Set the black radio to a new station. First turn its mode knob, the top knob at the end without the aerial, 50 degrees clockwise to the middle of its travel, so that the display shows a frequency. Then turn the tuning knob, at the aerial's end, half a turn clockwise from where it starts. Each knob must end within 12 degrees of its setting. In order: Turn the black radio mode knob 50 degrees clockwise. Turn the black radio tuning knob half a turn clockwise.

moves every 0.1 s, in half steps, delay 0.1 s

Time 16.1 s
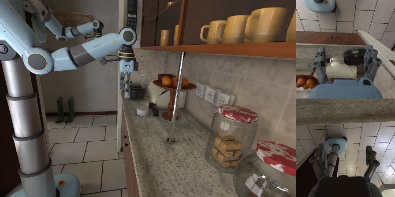C517 R478543405499600500522500403104e405512388 L401514563500600501478499598104e325477573

hold
R487508497
R472518494
R453530489
R443538487
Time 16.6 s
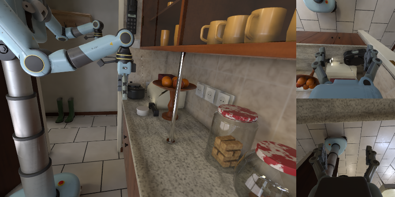C517 R473547404499600500522500403104e400516387 L401514563499600501478499598104e325477573

R436544485
R435544486 L499498498
R440540486
R450534489
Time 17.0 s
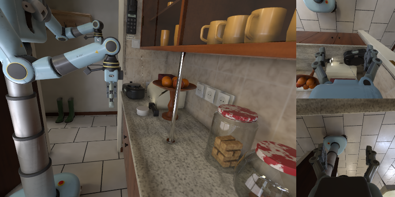C517 R460555401500600500522500403104e386522384 L401514563500600501478499598104e325477573

R465522492
hold
R497502500
hold
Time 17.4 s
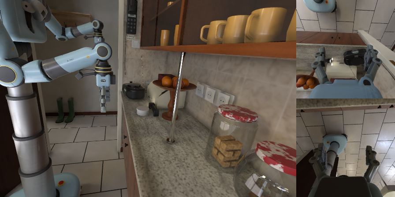C517 R456558400499600500522500403104e382524383 L401514563500600501478499598104e325477573

R500500500
R499502498 L499502498
R499510498e500510500 L497510500e498508501
R500522500e500522500 L500520500e498520501
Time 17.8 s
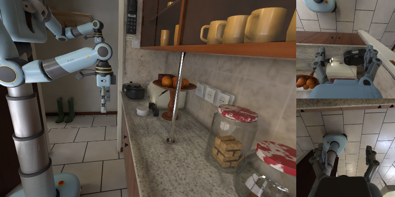C517 R456559400499600500522500403104e382524383 L401515563500600501478499598104e325478573

R500532500e501536502 L500532500e501532502
R500540500e500542500 L500540500e500542500
R500550500e497546500 L500550500e499548498
R500556500e497546500 L500554500e497552497
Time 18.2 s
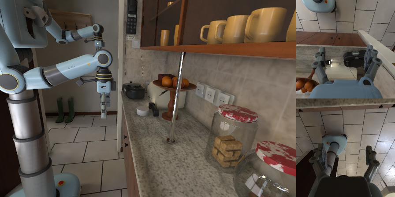C517 R456569400499600500522500403104e382532383 L401525563500600501478499598104e325486573

R500554500e497546500 L500554500e499550498
R499548498e497546500 L500548500e500546500
R499544498e500544500 L499544498e500544500
R499540498e500544500 L499540498e500540503
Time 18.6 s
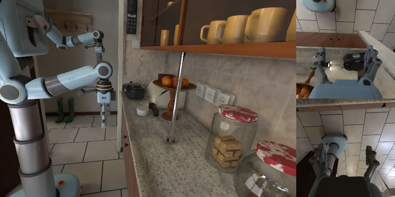C517 R456579400499600500522500403104e381542383 L401535563500600501478499598104e325496573

R500542500e500544500 L499542498e500540503
R500540500e501544502 L500540500e500540503
R498544501e500544500 L500544500e500542500
R498540501e500544500 L500540500e501540502
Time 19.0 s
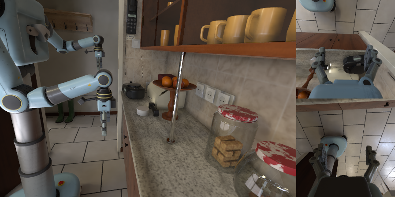C517 R456588400499600500522500403104e381551383 L401543563500600501478499598104e325504573

R500544500e500544500 L499544498e500542500
R500544500e500544500 L499544498e498542501
R499542498e500544500 L500542500e500540503
R499544498e500544500 L500542500e500540503
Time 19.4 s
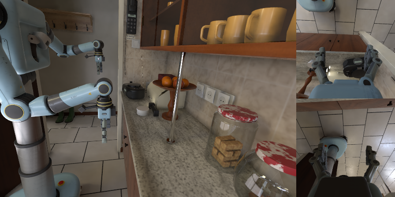C517 R455597400499600500522500403104e381560383 L401552563500600501479499598104e324513574

R500544500e500544500 L500542500e500538503
R500544500e500544500 L500544500e500538503
R500540500e501544502 L500542500e500536503
R500540500e500544500 L498542501e498536504
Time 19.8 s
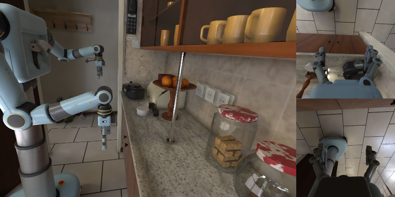C517 R455605400499600500522500403104e381569383 L401560563500600501479499598104e324520574

R500542500e500544500 L497542500e498534504
R500538500e501544502 L499538498e499532506
R500530500e503544500 L499530498e501526507
R500518500e503532500 L500518500e501516507
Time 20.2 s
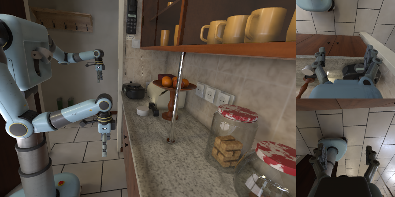C517 R456613400499600500522500403104e382577383 L401568563499600501478499598104e324527575

hold
hold
hold
hold
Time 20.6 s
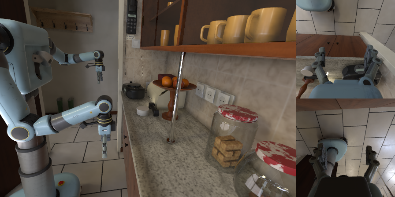C517 R456613400499600500522500403104e382579383 L401569563500600501478499598104e324527576

hold
hold
R499504498
R499510498e500510500 L500498500e501500504
R500518500e500518500 Le501500507
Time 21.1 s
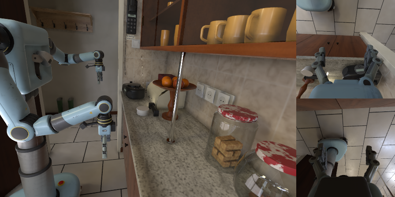C517 R455615400499600500522500403104e382580383 L401569563500600501478499598104e324527576

R500522500e501526502 Le502500509
R500526500e501530502 Le502498512
R499532498e500536500 Le502500512
R500538500e500538500 L500498500e503500510
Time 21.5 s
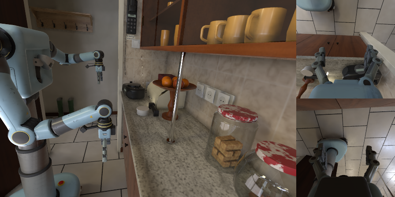C517 R455620400499600500522500403104e382586383 L401569563500600501478499598104e325527578

R500540500e500540500 Le503502510
R500544500e500544500 Le503502510
R499544498e500546500 Le503504510
R500544500e500546500 Le503508507
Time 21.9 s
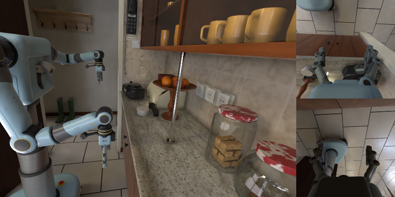C517 R455630400499600500522500403104e382594383 L401569563500600501478499598104e325528580

R500542500e500544500 Le505512506
R500542500e501544502 Le505516506
R500540500e501546502 Le507522505
R500536500e501542502 Le508528504
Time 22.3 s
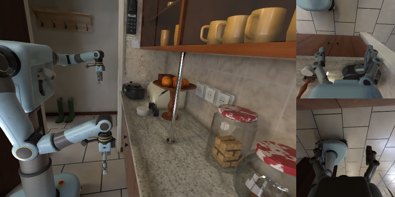C517 R456638400499600500522500403104e382604383 L401569563500600501478499598104e326531581

R500530500e501534502 Le510530502
R500524500e500526500 L500502500e508528501
R500518500e500520500 Le507524499
R500512500e500514500
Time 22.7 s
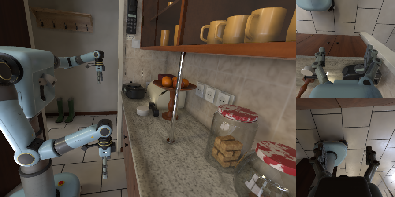C517 R456643400499600500522500403104e382610383 L401569563500600501478499598104e328536582

hold
hold
hold
L511502517500480497478
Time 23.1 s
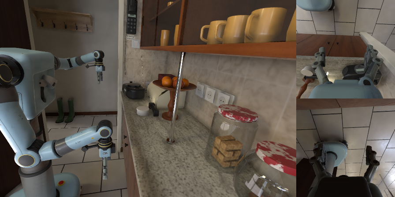C517 R456643400499600500522500403104e382610383 L401569563500600501478499597104e328538582

L524502537501456494460
L539502561501428489460
L547502578500408484460
L552502584497396484460
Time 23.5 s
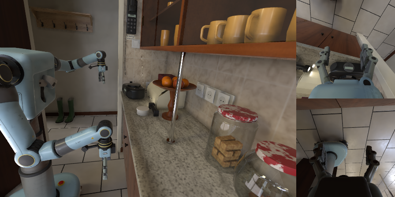C517 R456643400499600500522500403104e382610383 L409569576507600503431503572064e332544581

L555502584495394481460
L556502583492394481464
L555500584491394479500
L558500582488396479500
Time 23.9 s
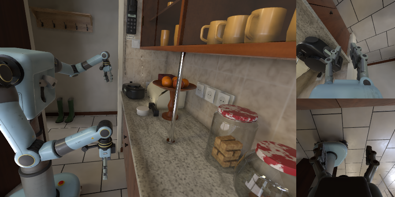C517 R456643400499600500522500403104e382610383 L419569591517599504402516515021e341553578

L560500580487396477500
L561500579483396475500
L561498579482396474500
L563496578479396473500
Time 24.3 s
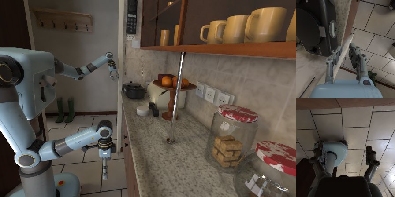C517 R456643400499600500522500403104e382610383 L431569608528596508421528445021e353557575

L562496574477398472500
L560496572475400472500
L556494570472400471500
L553494563473406473500
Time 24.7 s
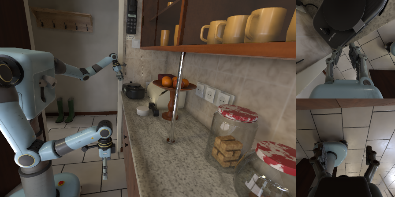C517 R456643400499600500522500403104e382610383 L443569622538592513482521404021e366555572

L545496553474416474500
L537500540478436479500
L527502530485454484500
L517504517492472491500
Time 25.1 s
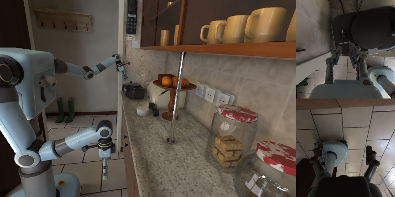C517 R456643400499600500522500403104e382610383 L451569631544588517532502405021e374551570

L506502508
L501500502
hold
hold
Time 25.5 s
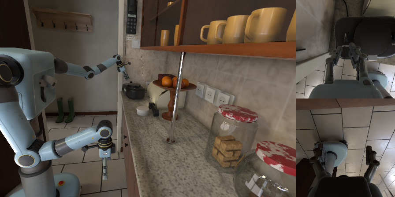C517 R456643400499600500522500403104e382610383 L451569632545588519535502406021e374551569

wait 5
L504498502
L512498506
L519498508501502502500
L523500507503504500500
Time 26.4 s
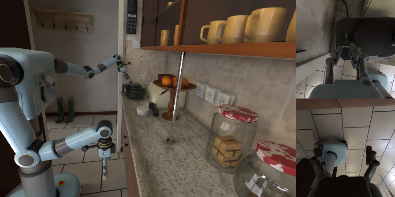C517 R456643400499600500522500403104e382610383 L453569633545588518535502406021e378549568

L521500507
L517502505
hold
L503500500
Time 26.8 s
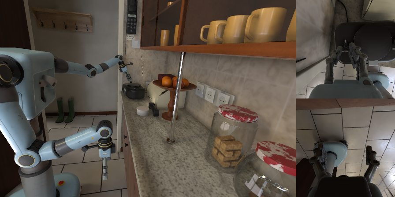C517 R456643400499600500522500403104e382610383 L457570634545588518533503406021e381546567

hold
hold
L507510502503502500500
L512522506
L515528506
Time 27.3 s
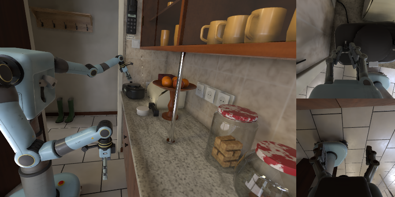C517 R456643400499600500522500403104e382610383 L458571635545587519532504405021e382546566

L514524504
L508518504500500500500
L507510502500500500487
L503504500
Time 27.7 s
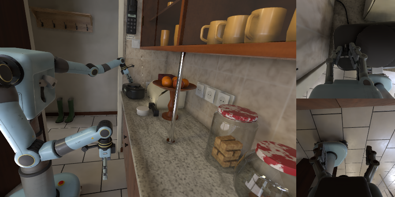C517 R456643400499600500522500403104e382610383 L460576636545587519532504405021e385544565

L503502500503502500500
L498502501510518502500
L498500501519536508500
L500500503528556513500
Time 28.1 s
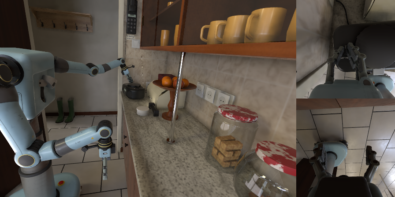C517 R456643400499600500522500403104e382610383 L461577636545587519520510403011e385544565

L500500503535570515500
L500500503538574516500
L500500503537570514500
L500500503532556511500
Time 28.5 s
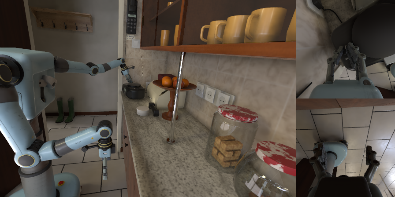C517 R456644400499600500522500403104e382610383 L461577635545588517471532410013e385542565

L501500504523538507500
L501500504514520504504
hold
hold
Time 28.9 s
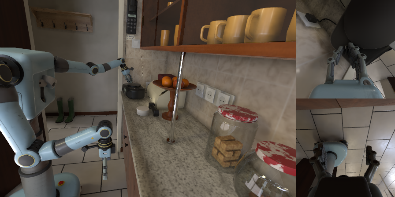C517 R456643400499600500522500403104e382610383 L461577635545588517454539420013e386541565

hold
hold
L501498504504498499500
hold
hold
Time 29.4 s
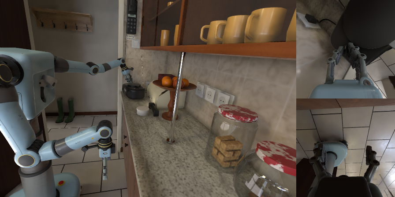C517 R456644400499600500522500403104e382610383 L461577635545588517454539420013e385542565

L499498506504498499510
L498496504504498499508
hold
L497496500
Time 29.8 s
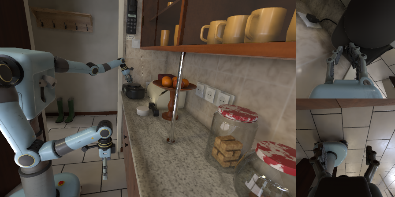C517 R456643400499600500522500403104e382610383 L461576636545587519455540420021e385543565

L493486498
L492478493
L498476481494494502500
L510478464488486504500
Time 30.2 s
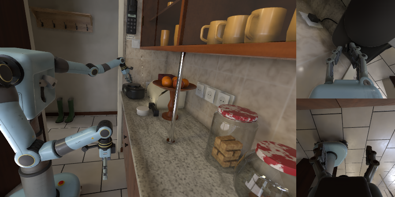C517 R456643400499600500522500403104e382610383 L459574635545587519455540420021e384545566

L528482436482472509500
L540486416477462513500
L547488406473454514500
L546490404473448514500
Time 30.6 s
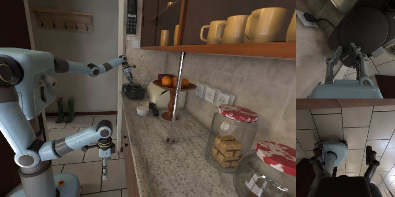C517 R456644400499600500522500403104e382610383 L467570619534593514475523406021e393542559

L543492404476446514500
L543492407480448513500
L539492412483452511500
L536492420486456508500
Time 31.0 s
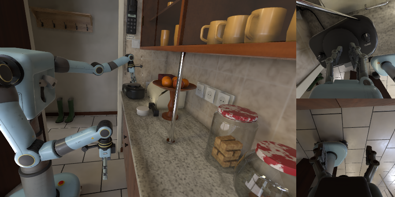C517 R456644400499600500522500403104e382610383 L475569603522597510506509401021e403537549

L528494439491466508500
L522500457494476505500
L512502477497486503500
L505504491
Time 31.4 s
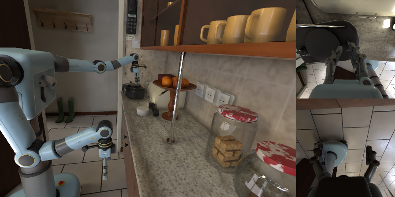C517 R456644400499600500522500403104e382610383 L480569591515598508527504404021e408533544

hold
hold
hold
L488494514500508497500
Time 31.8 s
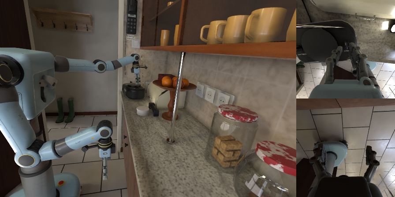C517 R456644400499600500522500403104e382610383 L481569591515599508528504404021e408532544

L476490534503518495500
L462494564508532491500
L454502583510544487500
L450504594514550486500
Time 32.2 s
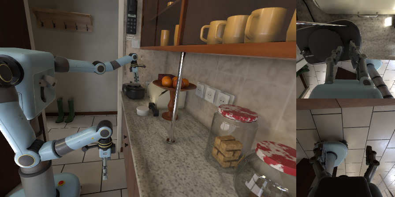C517 R456644400499600500522500403104e382610383 L476568600521597509513507401021e402539551

L450502594517550483500
L450502591520550484500
L449502590522548482500
L452502584522542482500
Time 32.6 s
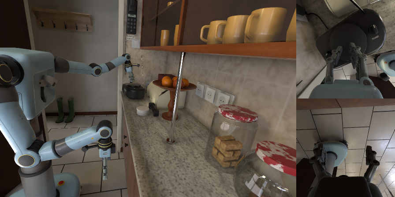C517 R456643400499600500522500403104e382610383 L465569618535593511479519404021e390544562

L456502573522534485500
L465504556517526489500
L477506542512518493500
L486508524506508495500
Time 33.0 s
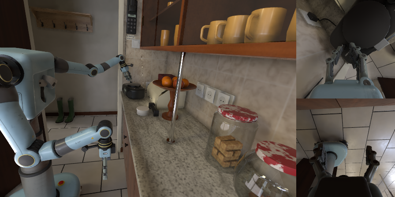C517 R456643400499600500522500403104e382610383 L457570632546587514461534415021e381545567

L496506511503502497500
hold
hold
hold
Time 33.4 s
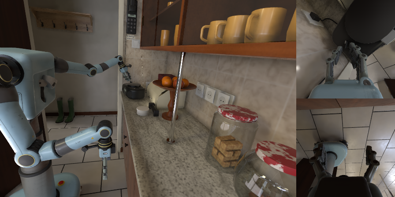C517 R456643400499600500522500403104e382610383 L457571635548586515459537416021e380545568

L508508501501502502500
L518516503503504503500
L520522502
L515520503
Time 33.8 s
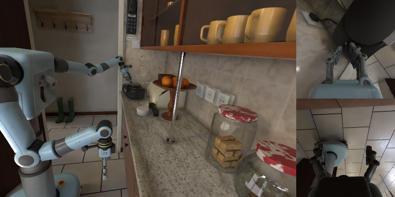C517 R456644400499600500522500403104e382610383 L459574635547587514457537417021e384542567

L508514504502500499500
L506508501502500499487
L503506500
L502504499499498498500
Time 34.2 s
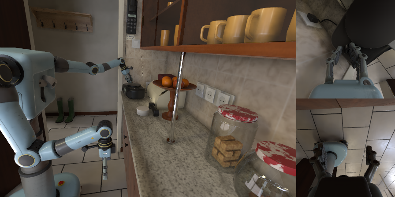C517 R456643400499600500522500403104e382610383 L461576635547587515457537418014e385542566

L500500500496490498500
L500500500490482498500
L500500500489478496500
L500502500489480496500
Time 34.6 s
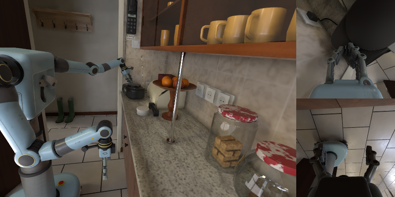C517 R456644400499600500522500403104e382610383 L461576635547587515465534413012e385542566

hold
L500502500
L500502500499498498500
hold
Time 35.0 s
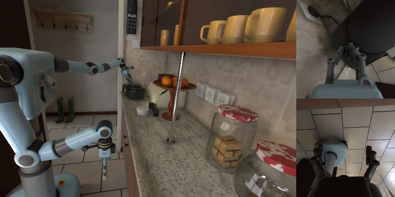C517 R456644400499600500522500403104e382610383 L461576635547587515471531409012e385542566

hold
L500502500500500500510
L498500501500500500509
L497498500
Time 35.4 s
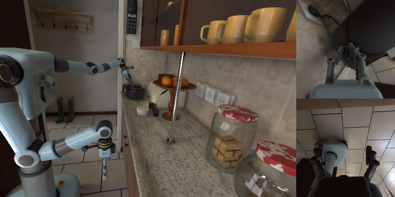C517 R456643400499600500522500403104e382610383 L461576635547587515472531409015e385541566

L497492500
L493486498
L491480495
L495478481497496503500
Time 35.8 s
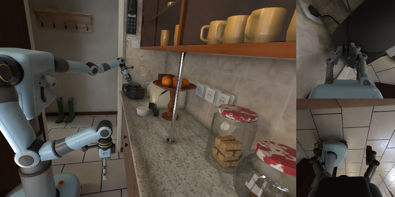C517 R456644400499600500522500403104e382610383 L460575635547587515472531409021e383543567

L508478462495492507500
L528484436489484512500
L539488417483476517500
L546492407479468519500
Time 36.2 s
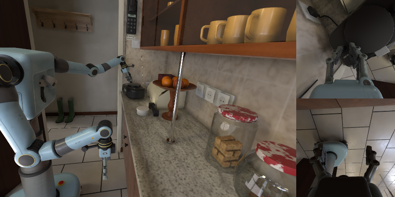C517 R456643400499600500522500403104e382610383 L463571626542590514478524406021e388544563

L545492402481464521500
L544492401482462519500
L542490405485460517500
L539492412487462516500
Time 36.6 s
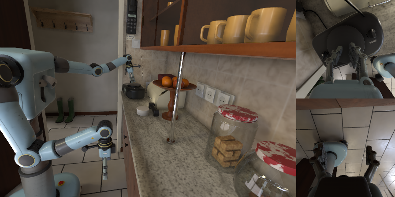C517 R456644400499600500522500403104e382610383 L473570605524596510505509401021e400541552

L537494422489466512500
L531496439493474508500
L522500457497482505500
L511504476497490503500
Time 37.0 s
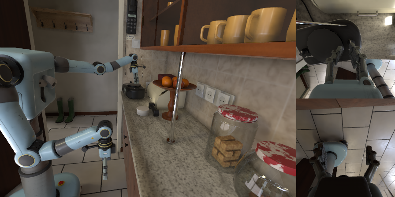C517 R456644400499600500522500403104e382610383 L480569592516598508524505403021e407536545

L505504491498496501500
hold
L500500500
hold
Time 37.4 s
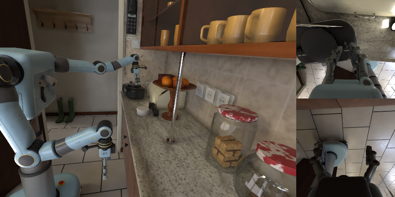C517 R456643400499600500522500403104e382610383 L480570591515599508525504403021e407535544

hold
L501512502
L503524503
L503532503
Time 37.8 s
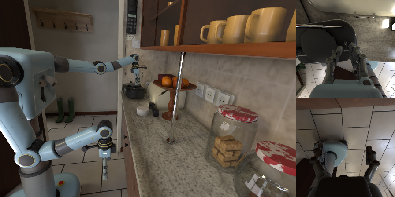C517 R456643400499600500522500403104e382610383 L481572591515599508525504403021e407536544

L503526503
L501518502
L502510499500500500487
L502506499
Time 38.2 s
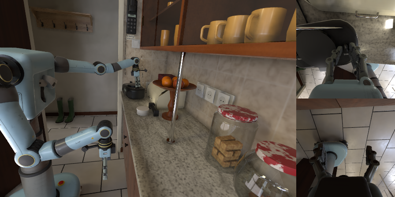C517 R456643400499600500522500403104e382610383 L481577591515599508525504403021e407537544

L500504500500504500500
L500500500503522500500
L500500500507546502500
L500500500512574506500
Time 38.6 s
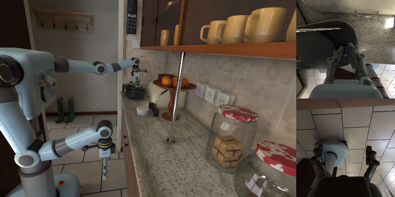C517 R456643400499600500522500403104e382610383 L481577591516598508516505401011e407537544

L500500500515592509500
L500500500518600509500
L498500501516600507500
L501500502516600507500
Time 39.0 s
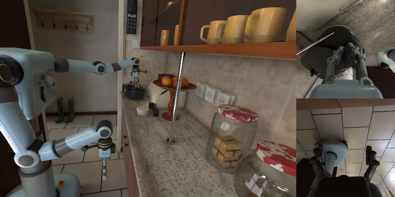C517 R456643400499600500522500403104e382610383 L481577591516598508454514413011e407537544

L501500502518600509500
L501500502518600509500
L501500502518600509500
L501500502516600507500
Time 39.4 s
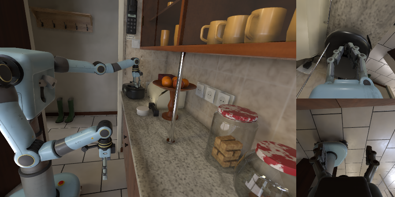C517 R456643400499600500522500403104e382610383 L481577591515599507408517465011e407536544

L501500502519600508500
L501502502518602506500
L501502502519604508500
L501502502516604507500
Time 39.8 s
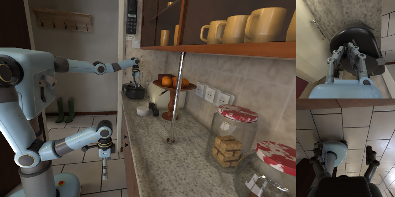C517 R456643400499600500522500403104e382610383 L481577591515599507407512536011e407537544

L501502502516600507500
L503502503515582506500
L504502502511560504500
L503502500507532502500
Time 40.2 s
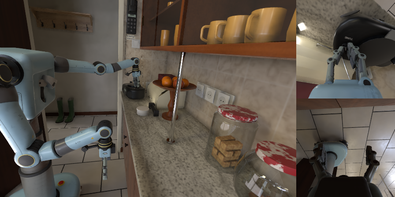C517 R456643400499600500522500403104e382610383 L481577591515599508450501587011e407536544

hold
hold
hold
L503500500502500499510
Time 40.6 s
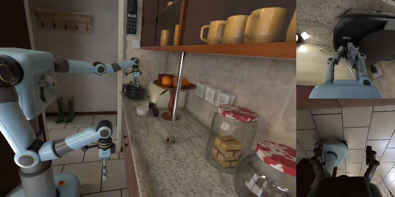C517 R456643400499600500522500403104e382610383 L481577591515599508455500589011e407537544

L503498500
hold
L498494501
L497484500
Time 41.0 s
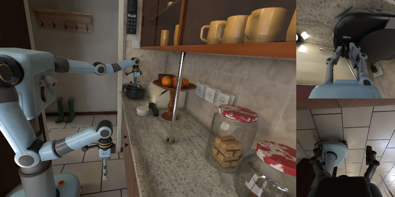C517 R456644400499600500522500402104e382610383 L481577591515598508455499589021e407537544

L494472499499498498511
L490452500498500494500
L483436504496500488526
L468424511493500482500
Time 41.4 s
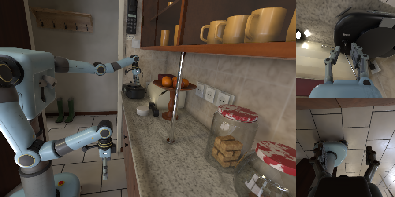C517 R456644400499600500522500403104e382610383 L479566591521598507455503589044e406539545

L451422516491500479534
L432432524491500479500
L420444525492500478527
L416462526491500479500
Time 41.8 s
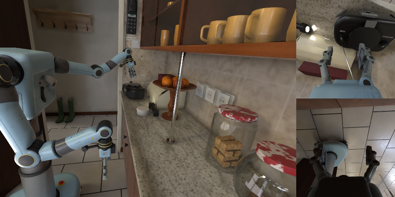C517 R456644400499600500522500403104e382610383 L467554595534594503456513589078e395547556

L420476525491500482526
L437488520493500488500
L456494512497500493500
L478498505
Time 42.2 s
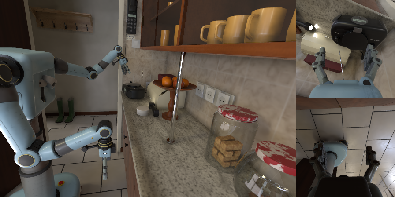C517 R456643400499600500522500402104e382610383 L454551599543590500458520588104e380552566

L491500502497500500500
hold
hold
hold
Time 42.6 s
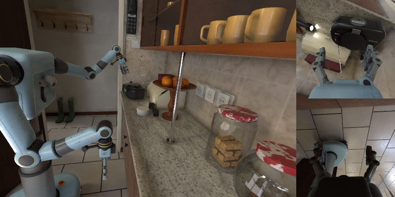C517 R456643400499600500522500403104e382610383 L453551599543590499458521588104e379552567

hold
hold
hold
hold
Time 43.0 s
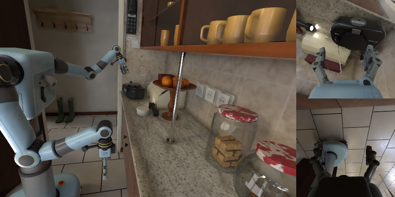C517 R456643400499600500522500403104e382610383 L453551599543590499458521588104e379552567

hold
hold
hold
hold
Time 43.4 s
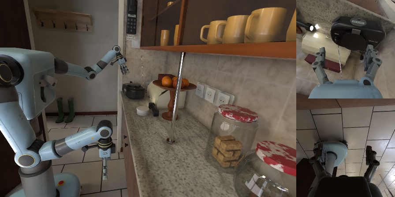C517 R456643400499600500522500403104e382610383 L453551599543590499458521588104e379552567

done
